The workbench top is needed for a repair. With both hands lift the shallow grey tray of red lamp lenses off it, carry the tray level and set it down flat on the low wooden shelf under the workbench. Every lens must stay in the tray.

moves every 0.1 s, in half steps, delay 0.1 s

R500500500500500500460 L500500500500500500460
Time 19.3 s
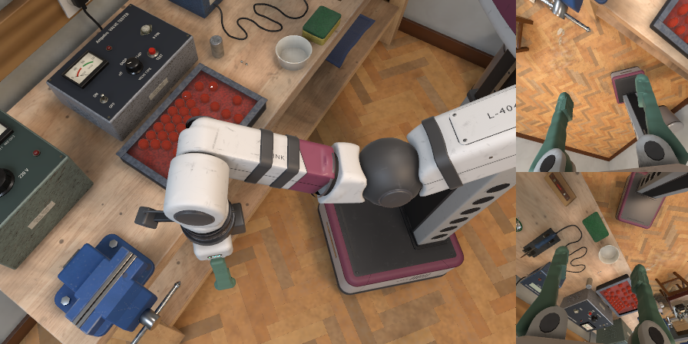C564 R534648449500600500520500402100e564565492 L482661297500600500480500598100e539622311

R495502492495512501460 L500504504508500502460
R491504480487532502460 L497510512521502503460
R483508466478552501500 L495514523534504506500
R474510454469568500500 L493516531545504511500
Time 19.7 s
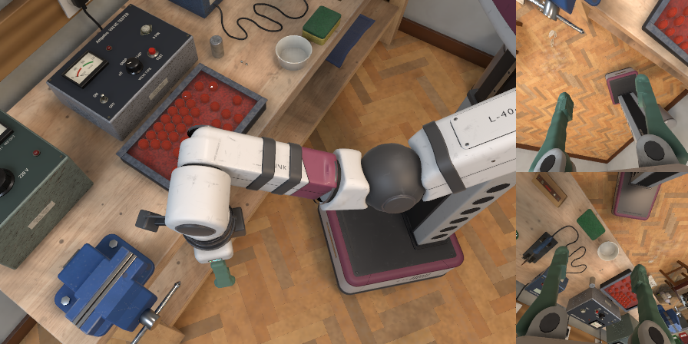C564 R533649447499600493503493400099e565568493 L481662300498599511482489598099e540622309

R469512446463580499460 L495514539554502514460
R465512442461584495460 L497512543561500516462
R459512436459582491460 L503510546562498517500
R454512433456582488460 L507508551561496516500
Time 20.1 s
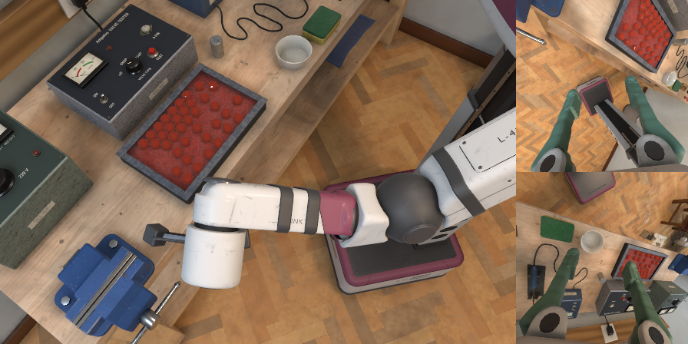C564 R525651435490594468446468422067e570587496 L481665308489586550486449585068e545625300

R450512428454580484466 L510510560562494514500
R444512422450578482500 L515514568562492514500
R440512414448576478500 L523518577562492514500
R435512407446574474500 L532518590563492515500
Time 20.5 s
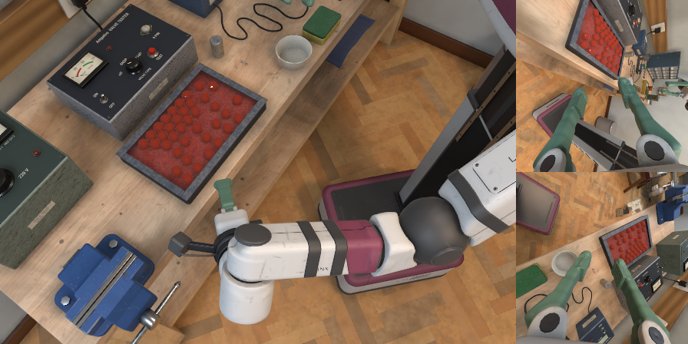C564 R514654418476581446410461482031e571615489 L483668322478553582490416553052e554632295

R432512403447570472500 L537516593560490513500
R432512400449566472500 L539512594554492511500
R442510411455554473500 L535504584545494511500
R455506431466540479500 L528500566533494508500
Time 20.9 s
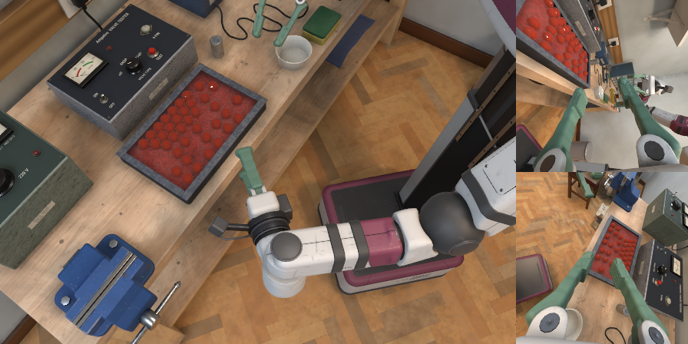C564 R499657396460564434410486541029e567641467 L491671343469513594497401512052e565643301

R473504460479526488500 L519500542520496505500
R489502487 L509498517
R500500500497502501500
hold
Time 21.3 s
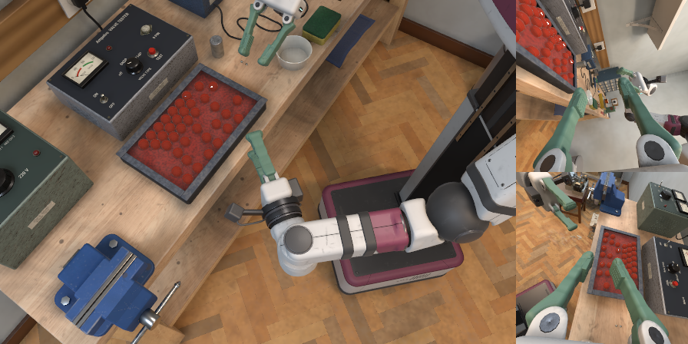C564 R494658388455558432417500556029e566648454 L494671350466500594500400500052e570647307

hold
R500504500 L500504500
R500514500e499514502 L500514500e500514500
R500528500e497528501 L500528500e500530500
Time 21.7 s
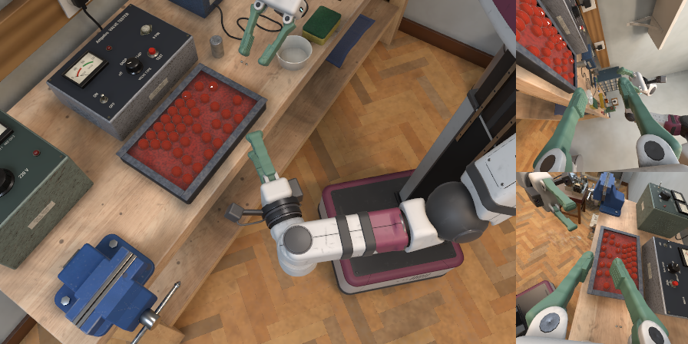C564 R494658388454558432417500556029e567648454 L494672350467500594500400500052e570647307

R499540502e499538502 L500540500e500538500
R499548502e504542498 L500548500e496538500
R500550500e505544496 L500550500e493536500
R501544498e502542497 L500544500e496538500
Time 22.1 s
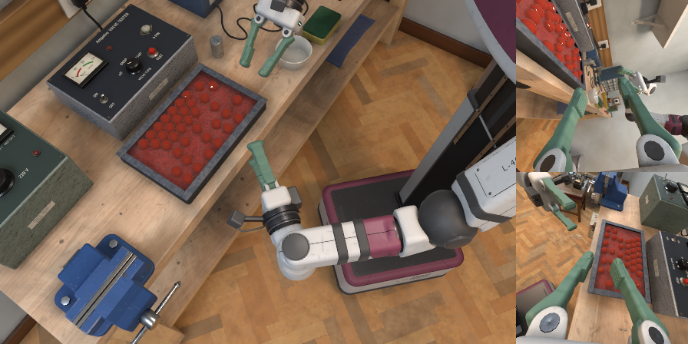C564 R494668389455558432417500556029e567656454 L495681350467500594500400500052e569654307

R501540498e500540500 L500538500e498540499
R502538501e499540502 L500538500e500540500
R502538501e499540502 L500540500e500540500
R500538500e497540501 L500538500e500540500
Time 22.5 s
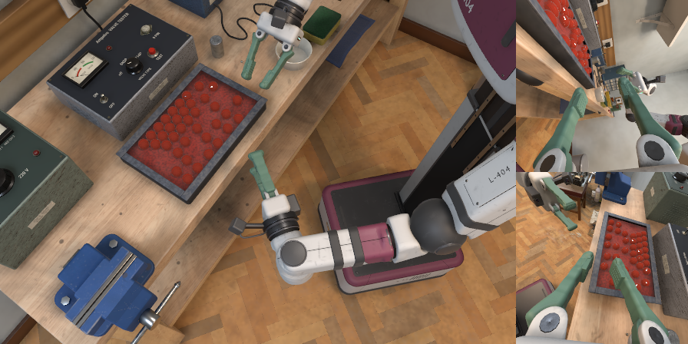C564 R494677389455558432417500556029e568665454 L495690350467500594500400500052e569663307

R500536500e497538501 L500536500e500540500
R500536500e497538501 L500538500e500540500
R500538500e497540501 L500540500e500540500
R500540500e498540499 L500540500e500540500
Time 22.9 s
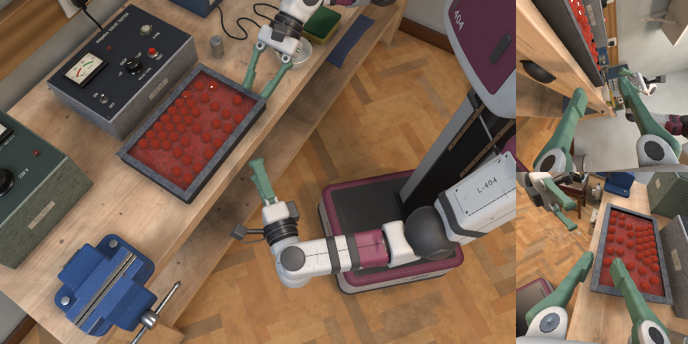C564 R494686389455558432417500556029e567674454 L494699350467500594500400500052e569672307

R500536500e496538502 L500534500e503540499
R500524500e492534505 L500524500e507540500
R500510500e492518505 Le505524499
hold
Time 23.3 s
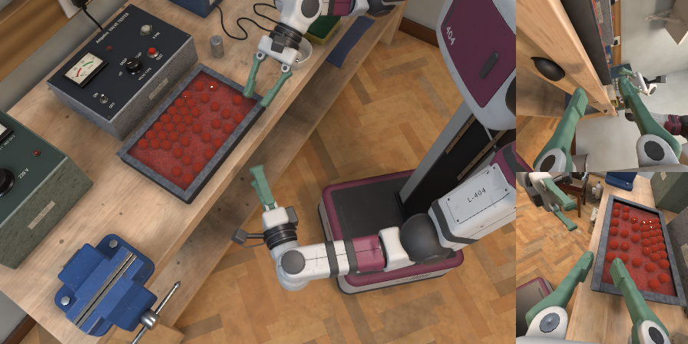C564 R494692388454558432417500556029e567682454 L494706350467500594500400500052e570681307

hold
hold
hold
R498522496
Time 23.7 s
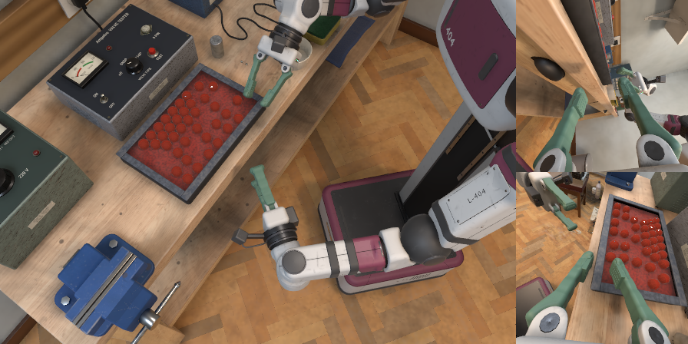C564 R494692389455558432417500556029e566683455 L494706350467500594500400500052e570682307

R495540492503500499500
R495540492
R496530495
R499516497
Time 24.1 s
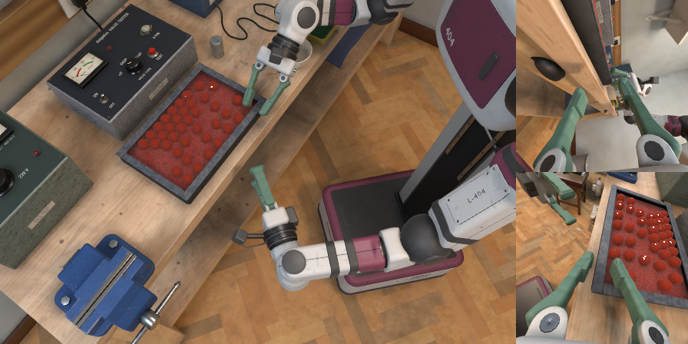C564 R493700387455559433417500556029e568685450 L494706350467500594500400500052e570682307

hold
R500500500
R500500500500500500472
hold
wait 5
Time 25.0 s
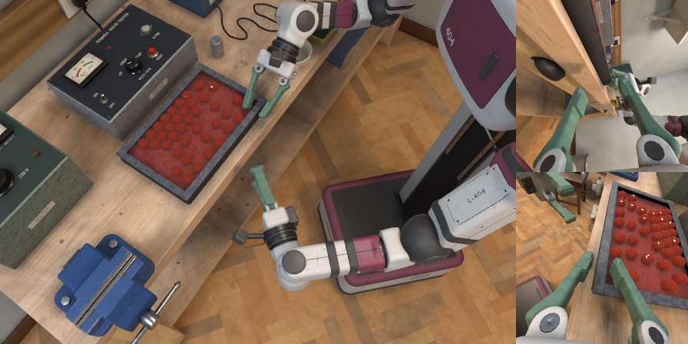C564 R493701387455559433417500556029e569685449 L494706350467500594500400500052e570682307

hold
hold
hold
hold
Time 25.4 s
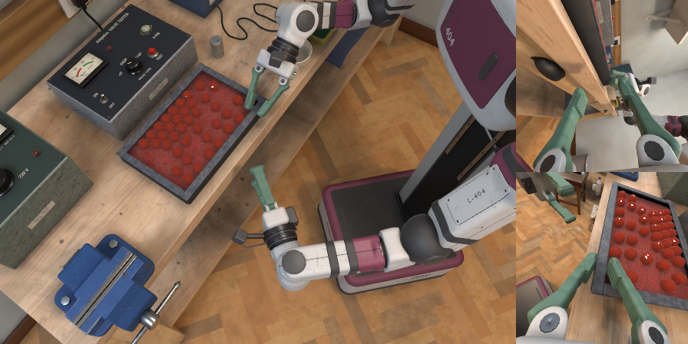C564 R493701387455559433417500556017e569685449 L494706350467500594500400500052e570682307

hold
hold
hold
hold
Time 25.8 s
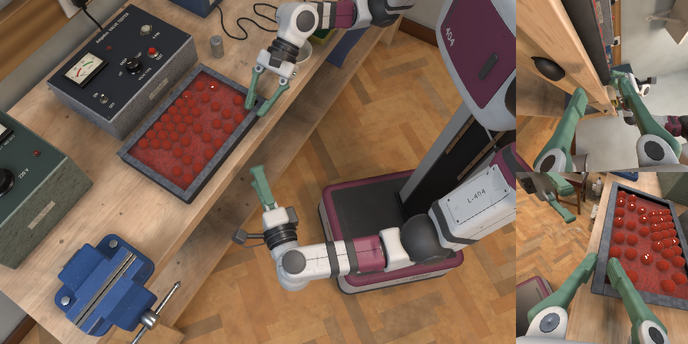C564 R493701387455559433417500556016e569685449 L494706350467500594500400500052e570682307

hold
R512500488 L495500516499500502500
R526500476 L490498532
R539500467 L489498538
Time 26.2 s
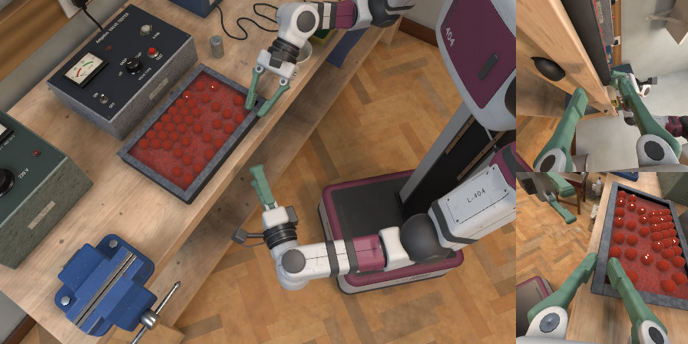C564 R493701386454559433417500556016e570686448 L494706351467500594500400500052e570682308

R541500464 L487498537
R537500466 L489498530
R530500474 L494500522500502500500
R517500484 L497502512
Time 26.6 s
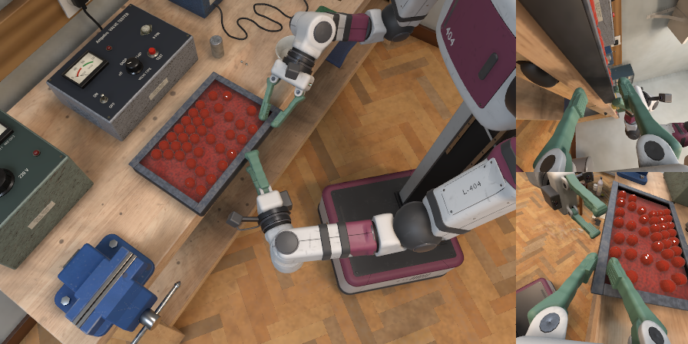C564 R502701378454559433417499556016e579689438 L491705360467500594501400500052e567681314

R506500494
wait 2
L500498500500500500473
hold
L500500500
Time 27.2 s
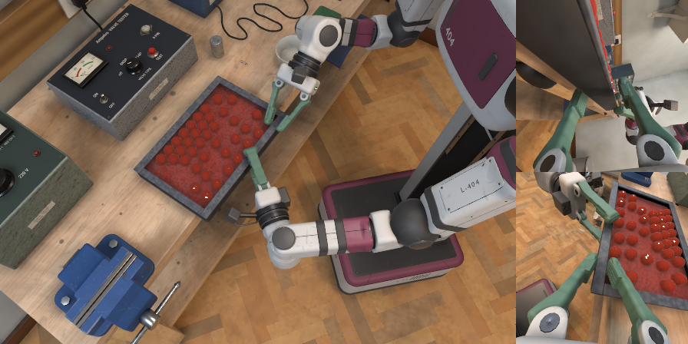C564 R504701377454559433417499556016e580690437 L491705361468500595500400500052e566681314

hold
hold
hold
hold
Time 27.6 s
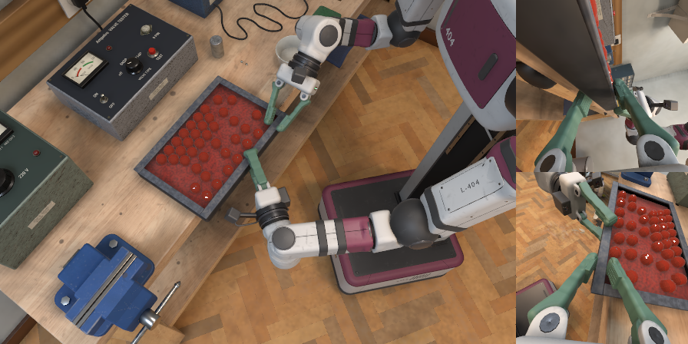C564 R504701377454559433417499556016e580690437 L491705361468500595500400500036e566681314

hold
hold
hold
hold
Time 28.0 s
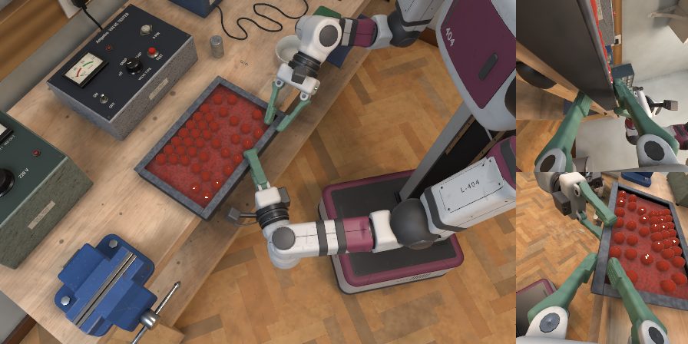C564 R504701377454559433417499556016e580690437 L491705361468500595500400500035e566681314

hold
R505486499498498503500 L507484497500498504500
R514472497499494506500 L516468496500496507500
R530462497500490507500 L535460493501490510500
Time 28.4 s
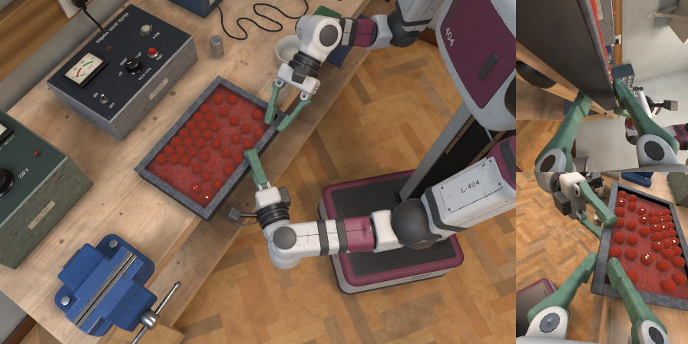C564 R504700377455558432417500555016e580690437 L491705361467501594500400501035e568682314

R545464495500486504500 L553462490500486507500
R554468493498484503500 L564468487500484504500
R559476491499482502500 L568474485501482505500
R559482491499480502500 L570482484502482504500
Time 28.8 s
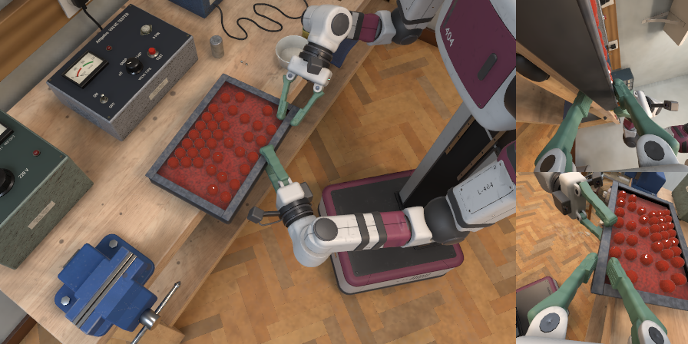C564 R514693375461557427411497545016e583689439 L503697358456500590502400502035e592690320

R557486490499480502500 L570486484502480504500
R557490490499480502500 L570490484501480505500
R560492490500480500500 L572492485500480504500
R558496489500480500500 L572494485500480504500
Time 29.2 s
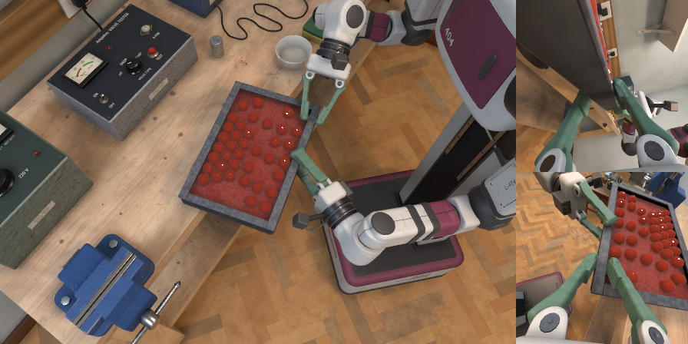C564 R525690373472557423405497532016e588689438 L517694354444500583502400502035e608690326

R558496489497480501500 L570496484500480504500
R557500487498480499500 L570498484500480504500
R557500487500478500500 L571500482500480504500
R555502486500480500500 L569502483500480504500
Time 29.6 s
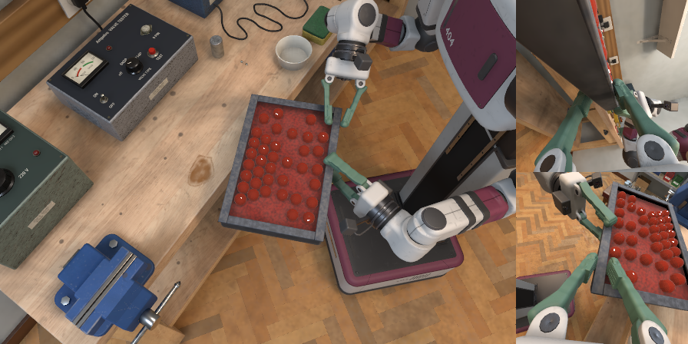C564 R538690371484557419401497517016e595689432 L533694350431500572502400502035e628685334

R550504486500482500500 L565504485500482504500
R542506488498484499500 L554504488500484504500
R531504491498488499500 L540504492500488504500
R516502496498494499500 L521500496
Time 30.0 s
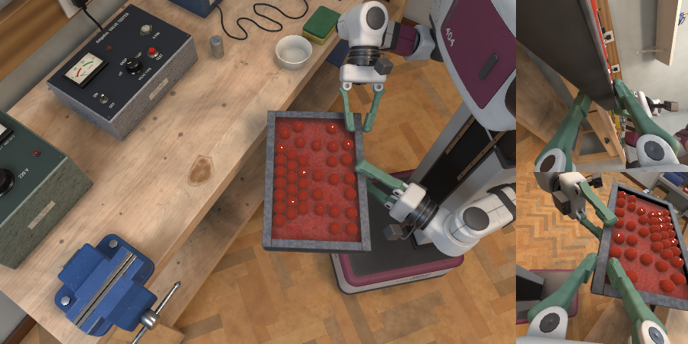C564 R549691367497557418400496502016e602688424 L547695347421500561502400502035e644676339

L505500499498500503500
hold
R499500502500500500500 L499498502
hold
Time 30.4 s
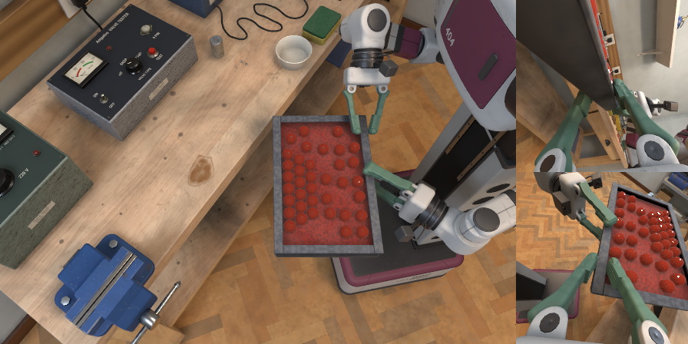C564 R551691367499556417400497499016e604687422 L549696346419500559501400502035e647674339

L502498501499500506500
R502502501 L502500501
R500508500e497510501 L500506500e500510496
R500514500e495520501 L500514500e500520496
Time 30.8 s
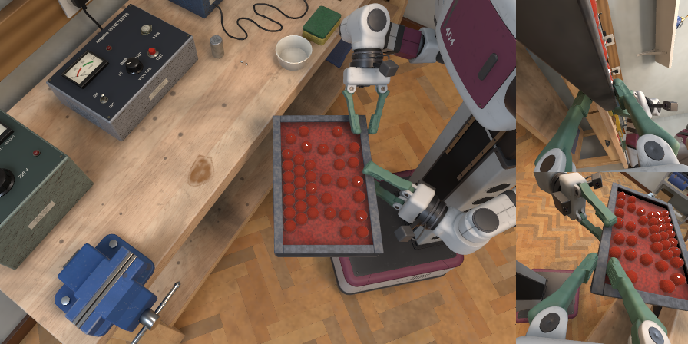C564 R551692367499556417400496499016e604687422 L550696346419500559502400502035e647674339

R500520500e496526502 L500518500e500524496
R502526501e497528501 L500524500e500528496
R502532501e498534503 L502530501e499536497
R502538501e499540502 L502538501e499540497
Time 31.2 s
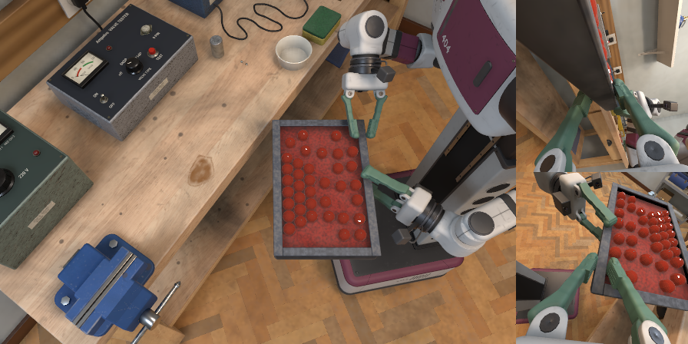C564 R551698367499556417400497499016e604695422 L549702346419500559502400502035e647681339

R500544500e499540502 L500542500e499542495
R500550500e504538500 L500548500497502505500e498544492
R502548501e504538500 L500546500e499544495
R502540501e499542502 L502540501e499542497
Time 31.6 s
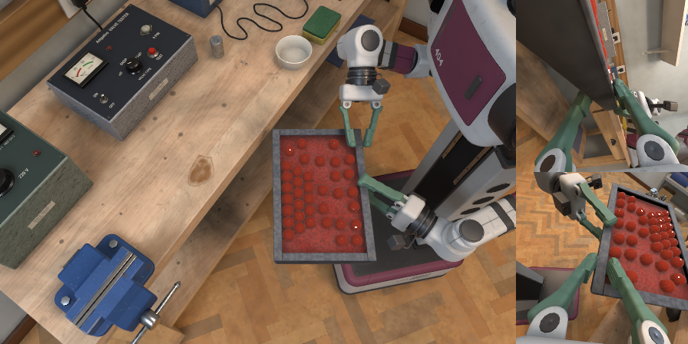C564 R551707367499556417400497499016e605701422 L549711346419500559502400502035e647688338

R502538501e495542501 L502538501e501540498
R500540500e496542502 L502538501e501540498
R500540500e496542502 L500538500496502507500e501540498
R500538500e496542502 L500538500e499542497
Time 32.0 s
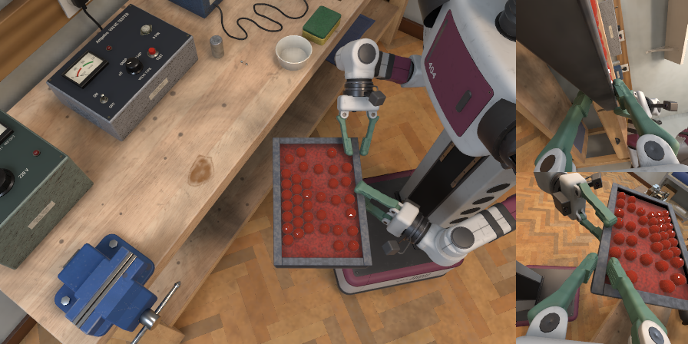C564 R551718367499556417400497499016e605713422 L549722346419500559502400502035e647700338

R502540501e497542501 L502538501e499542497
R502542501e497542501 L502540501e501542498
R500538500e495542501 L502538501e500542500
R500540500e495542501 L500538500e501542498
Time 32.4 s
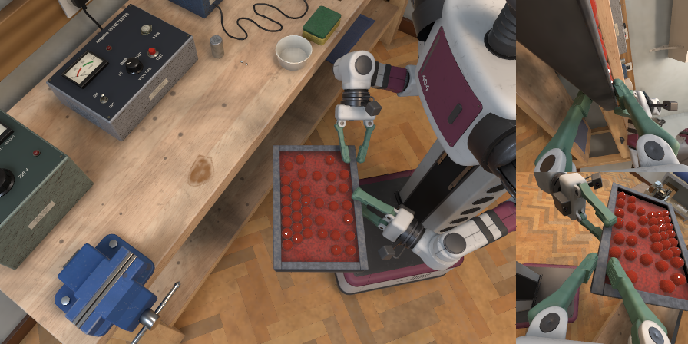C564 R551726367498556417400496499016e605720422 L549730346419499559502400502035e647707338

R500540500e495542501 L500538500e501542498
R502540501e497542501 L500540500e499542497
R502538501e497542501 L502538501e501540498
R502542501e497542501 L502540501e501540498
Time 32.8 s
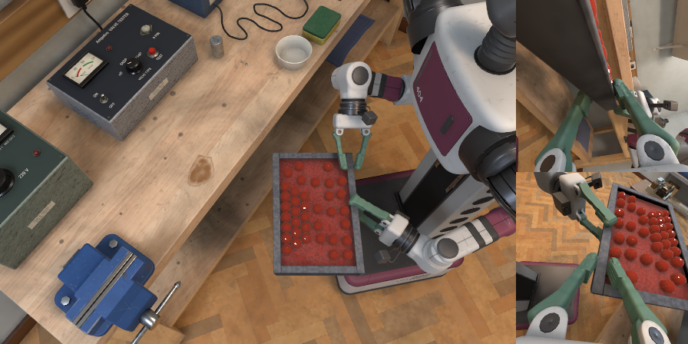C564 R551735367498556417400496499016e605729422 L549739346420499559503400502035e647717338

R500540500e495542501 L500540500e500540500
R500538500e495542501 L500536500e500540500
R500540500e497542501 L500538500e501540498
R502540501e497542501 L502540501e501540498
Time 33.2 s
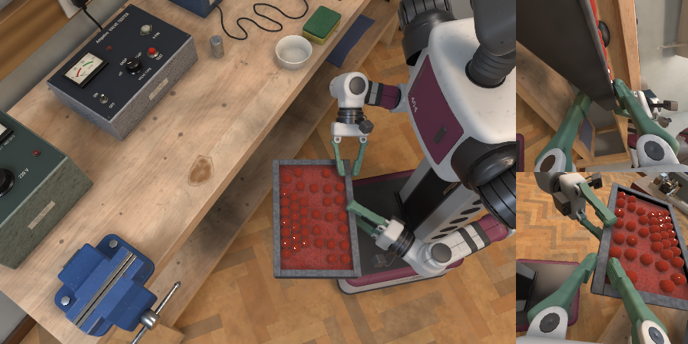C564 R551744367499556417400496499016e605738422 L549748346420499559502400502035e647726338

R502538501e496542500 L502536501e500540500
R500540500e497542501 L500538500e500540500
R500538500e496542500 L500538500e501540498
R500540500e497542501 L500538500e501540498
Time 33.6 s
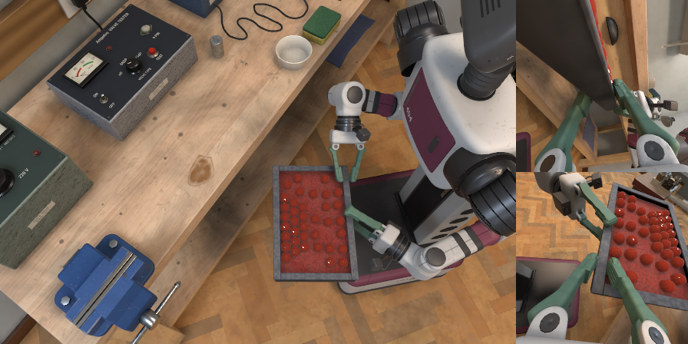C564 R551753367499556417400496499016e605747422 L549758346419499559503400503035e647735338

R500542500e497542501 L500540500e501542498
R502542501e497542501 L500540500e500542500
R502540501e497542501 L502540501e500542500
R500538500e497542501 L502538501e500540500
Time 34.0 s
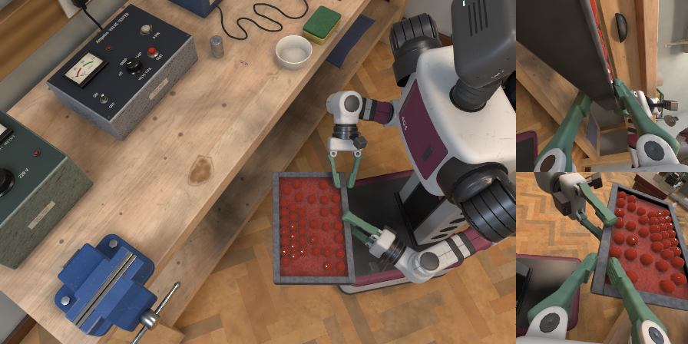C564 R551763367499556417400497499016e605757422 L549767346420499559503400503035e647744338

R500540500e497540501 L500540500e500540500
R500540500e497540501 L500538500e500540500
R500538500e497542501 L500538500e500540500
R500538500e497542501 L500536500e500540500
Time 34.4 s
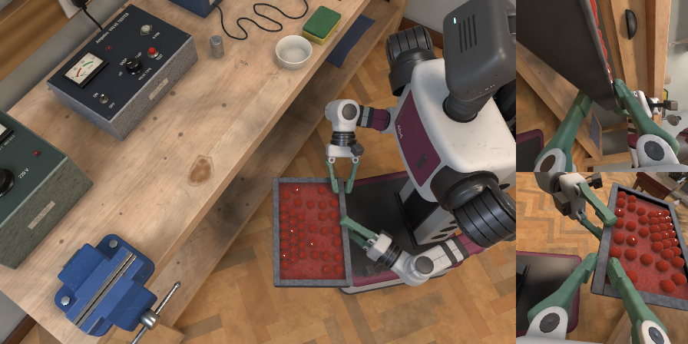C564 R551772367499556417400497499016e605766422 L549776346420499559503400502035e647754338

R500538500e497540501 L500538500e500540500
R502538501e497540501 L502538501e500540500
R502540501e499542502 L502540501e500540500
R500540500e497542501 L500538500e500540500
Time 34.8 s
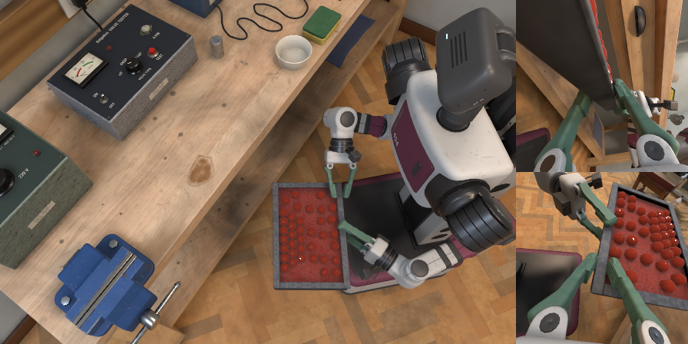C564 R551781367499557418400497499016e605775422 L549785346420499559503400502035e647763338

R500534500e495542501 L500532500e502540501
R500528500e490544501 L500526500e502538504
R500522500e493534500 L500520500e501530503
R500514500e497520501 L500514500e500518500
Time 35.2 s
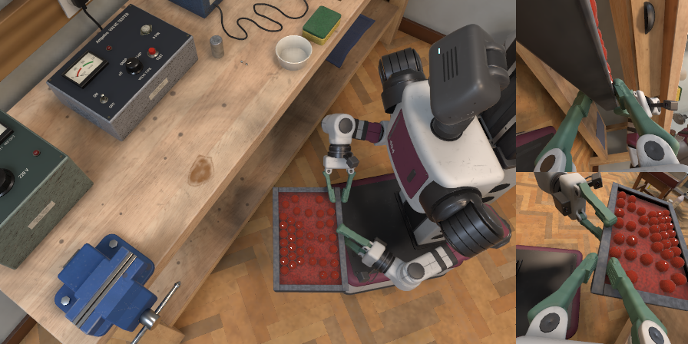C564 R551789367499556417400497499016e604785422 L549793346420499559503400502035e647772338

R500510500e500508500 L502508501e500508500
hold
L500500500
R500500500
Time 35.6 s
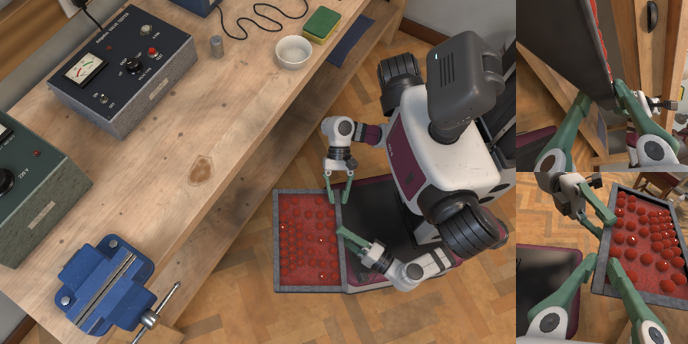C564 R551791367499556417400497499016e604788422 L549795346419499559503400503035e647774339

hold
L502498501497500505500
hold
R500506500e498508503 L500506500e499508502
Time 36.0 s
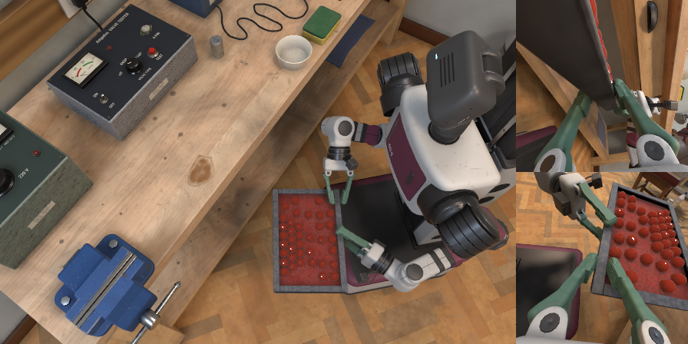C564 R551791367499556417400497499016e604787422 L549795346420499559503400502035e647774338

R500518500501500498500e499518502 L500516500e500518500
R500528500e499530502 L500528500e500530500
R502538501e502538501 L500536500e498538499
R502546501e504540500 L500546500e498544496
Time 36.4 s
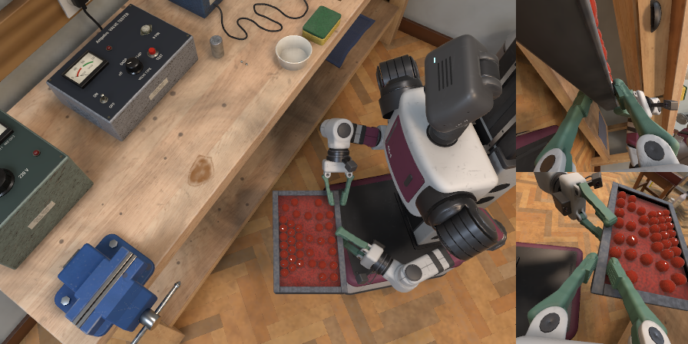C564 R551795367499557418400497499016e604791422 L549799346419499559503400503035e647778339

R500548500e504540500 L500548500e498544496
R500542500e502540501 L500542500e498542499
R500538500e499540502 L500538500e500540500
R502538501e499540502 L500536500e500540500
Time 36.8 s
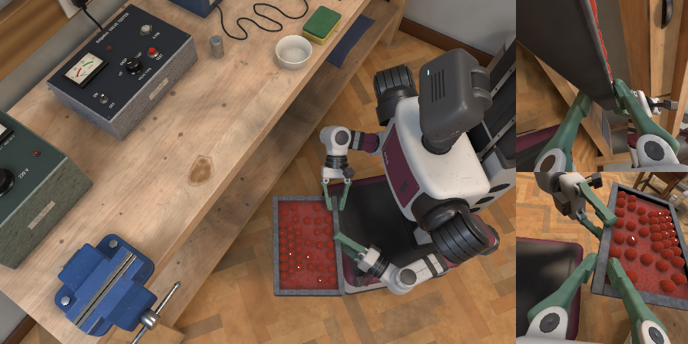C564 R551806367499557418400497499016e605800422 L549810346419499559503400502035e647787338

R502540501e501540503 L500538500e500540500
R500538500e499540502 L500536500e500540500
R500536500e497540501 L500536500e500540500
R500538500e499540502 L500538500e500540500
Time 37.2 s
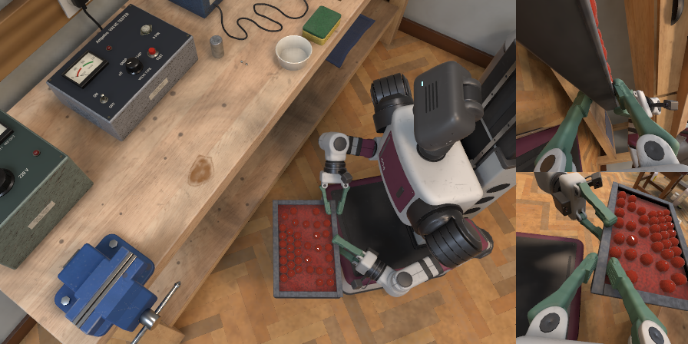C564 R551815367499557418400497499016e605809422 L549819346419499559503400503035e647796338

R502538501e501540503 L500538500e500540500
R500538500e499540502 L500536500e500540500
R500536500e499540502 L500536500e500540500
R500536500e499540502 L500536500e500540500
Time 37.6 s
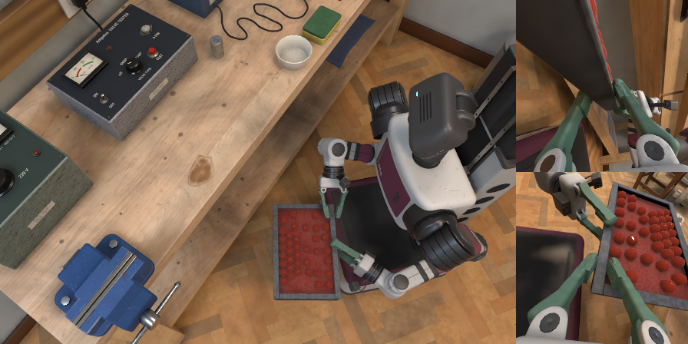C564 R551824367499557418400497499016e605818422 L549828346419499559503400503035e647805338

R500538500e499540502 L500536500e500540500
R500538500e499540502 L500536500e500540500
R502534501e498540503 L500534500e500538500
R502526501e493542503 L500526500e502538504
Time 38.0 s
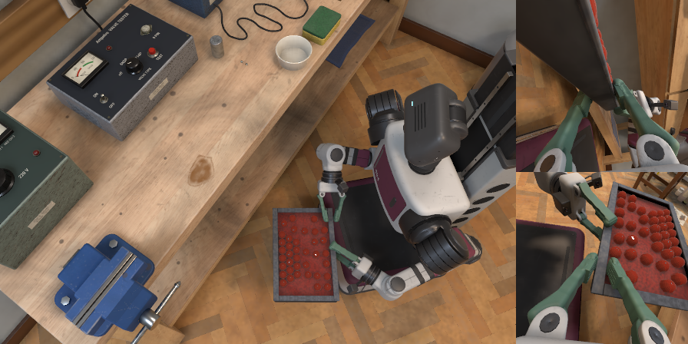C564 R551832367499557418400497499016e605826422 L549836346419499559503400503035e647814338

R500514500e495530501 L500514500e502526504
R500504500e496512502
hold
hold
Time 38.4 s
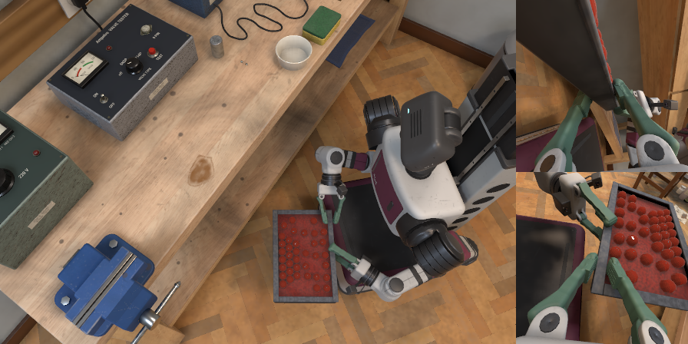C564 R551836367499557418400497499016e604833422 L550840346419499559503400503035e647819338

hold
R496500500500506500500 L491500499497508505500
R489502498500514500500 L479502499497516505500
R476504497500520500500 L462502501497522505500
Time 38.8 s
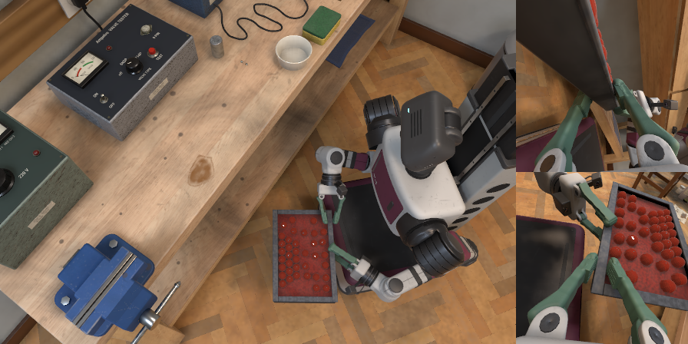C564 R551836367497557418400497501016e604832421 L549840346421499561503400503035e646820337

R462504501500522500500 L444504504497524505500
R445506506500524500500 L428506510497524505500
R432508512500520500500 L417506518497522505500
R424508522500516500500 L412506526495518504500
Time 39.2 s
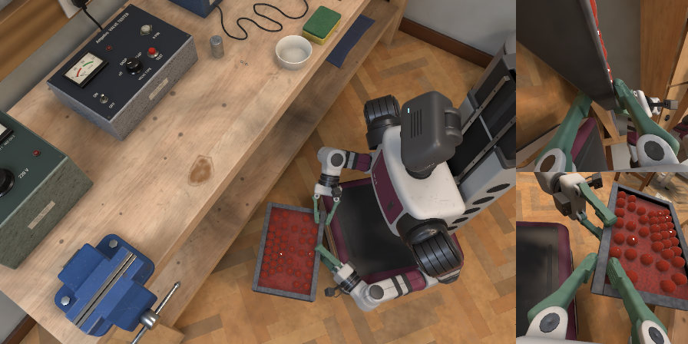C564 R542838367483557419402497519016e605832421 L537842347433499574504400502035e632830326

R422508528500514500500 L411506531497514505500
R421508530502510501500 L413506532497510505500
R420508531502508501500 L415508533497508505500
R418508535 L414508537
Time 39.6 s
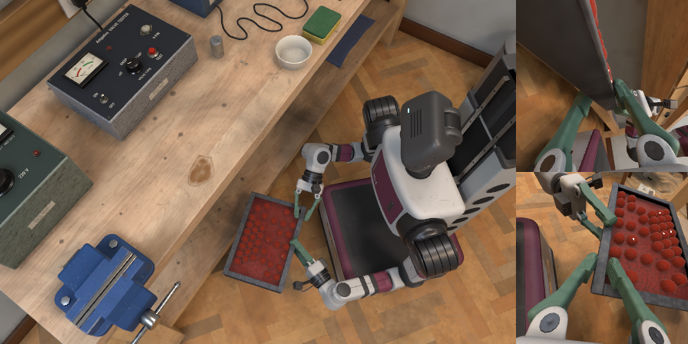C564 R525840372474556421404498529016e589834436 L517844353442499581504400502035e609835325

R417510536502504501500 L414510537500504504500
R418512539 L416512538
R418514539 L418514539497500505500
R421518541 L422518540
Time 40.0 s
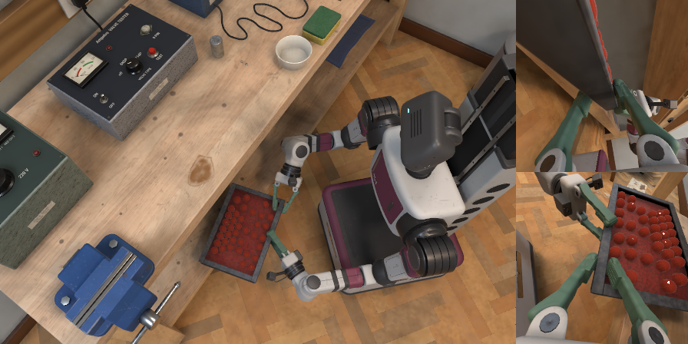C564 R506842380472556422405498532016e572831447 L498846361445499583504400501035e589834326

R428524538 L429522536
R445532530503500502500 L446530528497498505500
R464536520503498502500 L465536519
R484532511 L483532509
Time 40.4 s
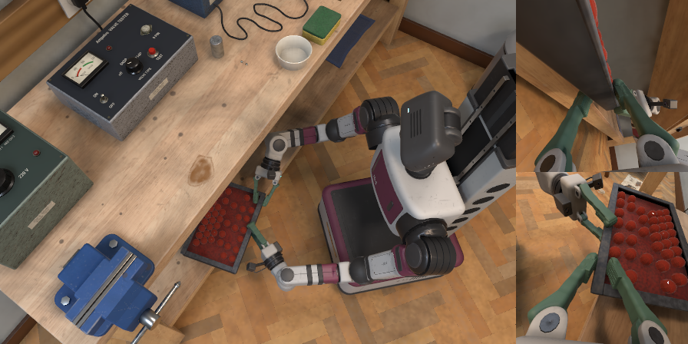C564 R491848388473556422405498531016e561828451 L483852369444499583504400502035e571829325

R495526504 L495526501498500503500
R499518502 L500518500
R502514501 L501512498
R502506501502500497500 L501506498498500499500
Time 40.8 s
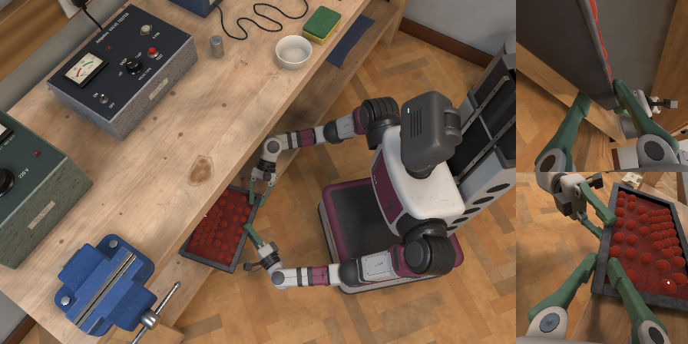C564 R488854390473556422405497531016e560828449 L480858371444499583504400502035e564825323

R502504501502502492500 L500506500498500496500
hold
hold
L501502498499498497517
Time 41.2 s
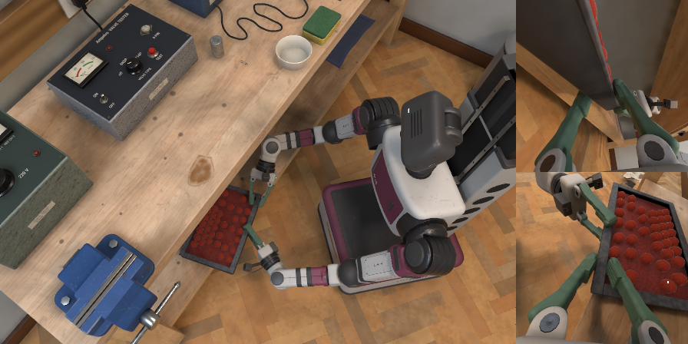C564 R488854389475558423405500531016e559828449 L480859371444500583501400500035e563825323

hold
hold
L500502500
L500502500500500500500
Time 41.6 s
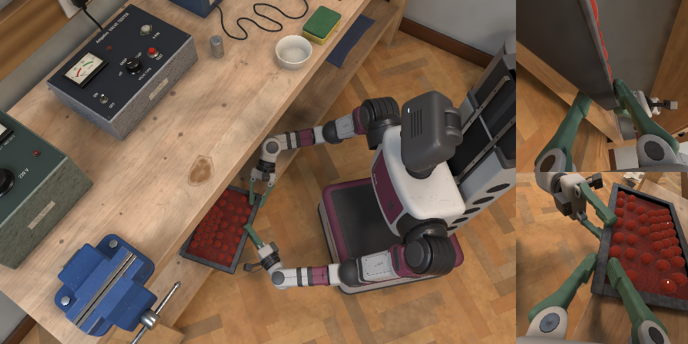C564 R488854389475558422405500531016e559828449 L480859370443500582500400500043e564825323

hold
R499502502 L501500498
R488500512 L512498484
R474500524 L525498466
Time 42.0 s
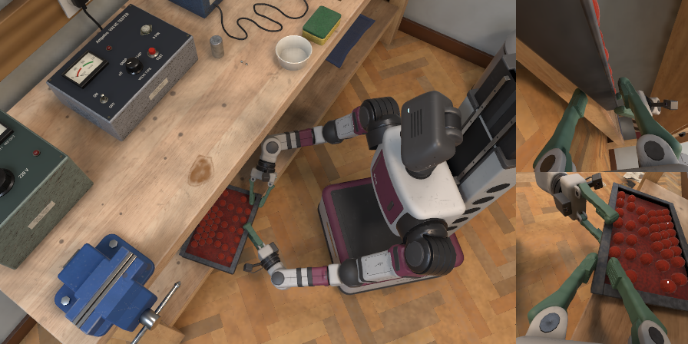C564 R488854390475558422405500531016e559828449 L480859370443500582500400500052e564825323

R463500531 L535492449
R458500535 L543484440
R457500537 L545476436
R457500537 L543470437
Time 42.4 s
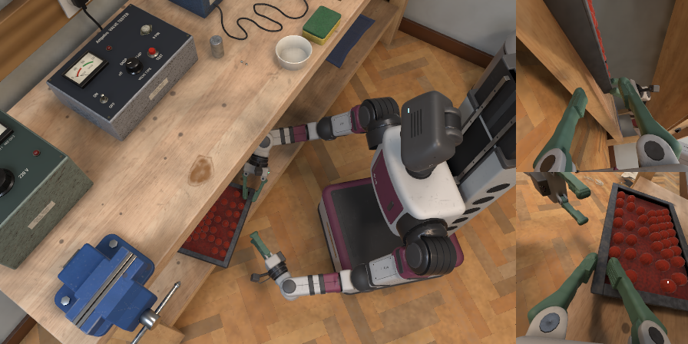C564 R481854396475558422405500530016e553824451 L488857360443501582500400501052e576831319

R458502535 L534470451
R458502535 L525472466
R461502533 L515484483
R467502527
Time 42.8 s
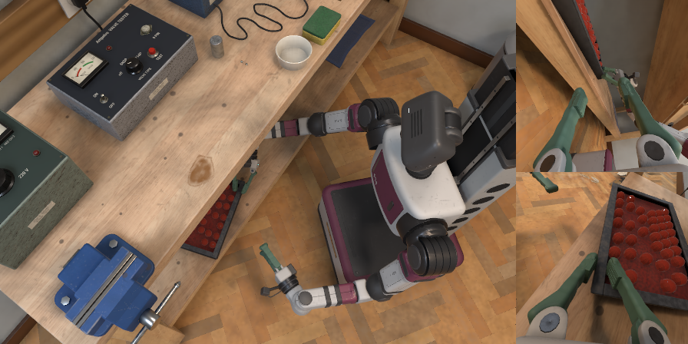C564 R471854404475557422405500530016e544819452 L495851349443501582500400501052e586833314

R482502515 L500498500
R494502506
hold
hold
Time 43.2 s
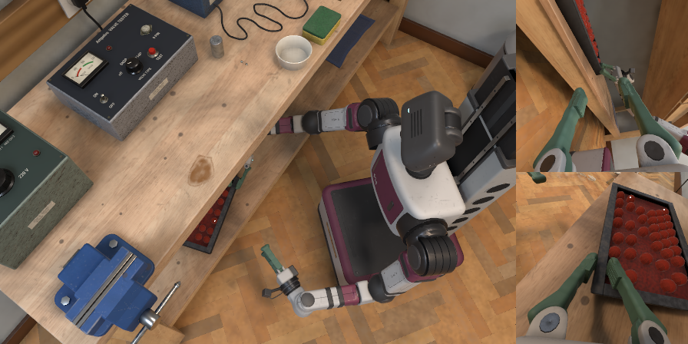C564 R467854407475558422405500531016e540816452 L496850348443500582500400500052e587833313

R499502502502504501512
hold
hold
hold
hold
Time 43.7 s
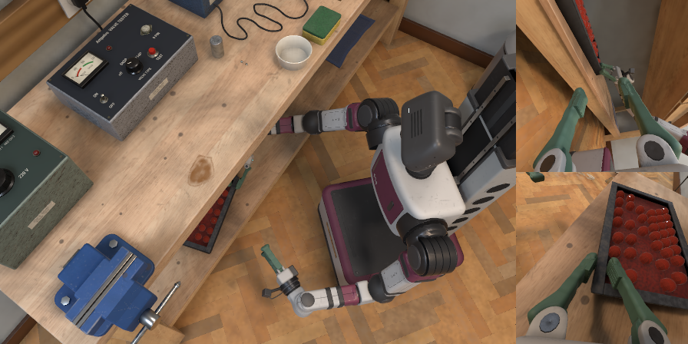C564 R467855408474558423405500532020e540816452 L496850348443500582500400500052e587833313

L500500500
R501496498
R502480501
R503460507
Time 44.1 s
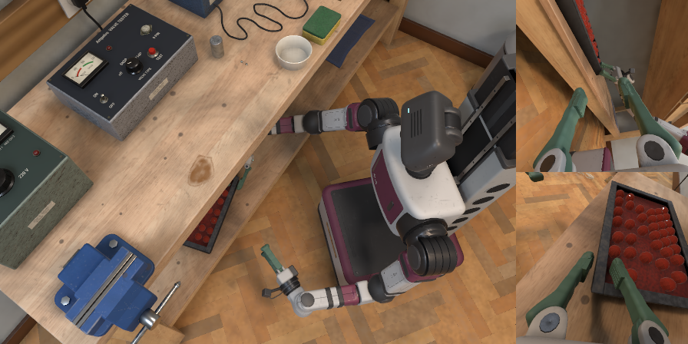C564 R467854408473558423405500533028e541816453 L496850348443500582500400500052e587833313

R508440510
R516430512
R534432513
R551440512
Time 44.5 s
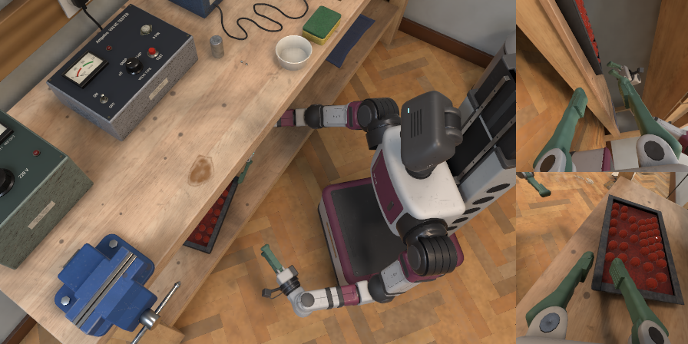C564 R469842410473558423406499533028e543814459 L496850348443500582500400500052e587833313

R565460512
R573482511
R564494506
R549500504
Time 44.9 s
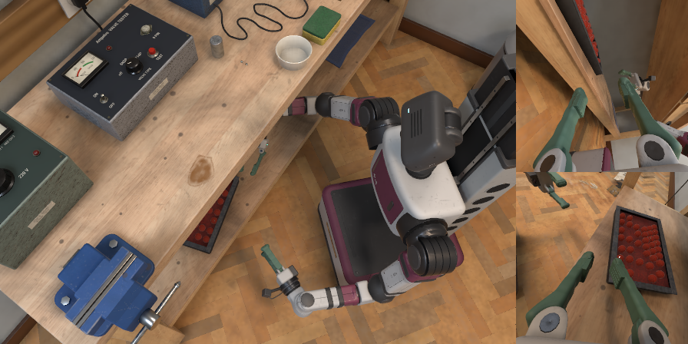C564 R483833412473559424406499533028e554813470 L496850348443500582500400500052e587833313

R527502502
R509502501
hold
hold
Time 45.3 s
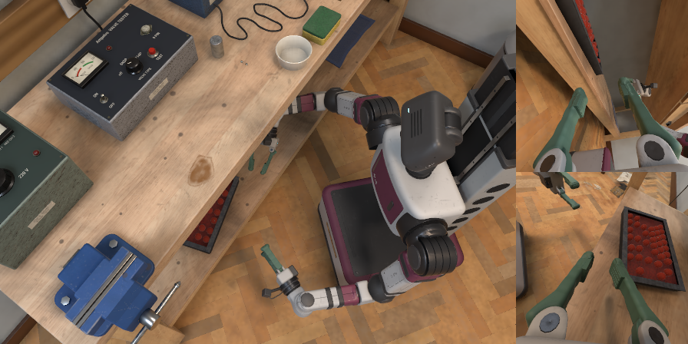C564 R489833413473558423405499533028e560812473 L496850348443500582500400500052e587833313

hold
hold
hold
hold
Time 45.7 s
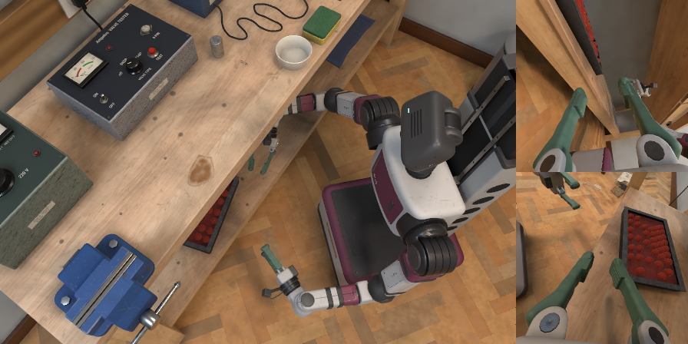C564 R489834413473558423405500532028e560813473 L496850348443500582500400500052e587833313

hold
hold
hold
hold
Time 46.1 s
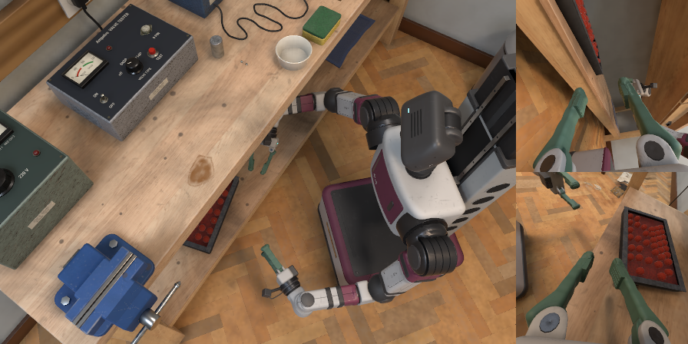C564 R489834413473558423405500532028e560813473 L496850348443500582500400500052e587833313

done
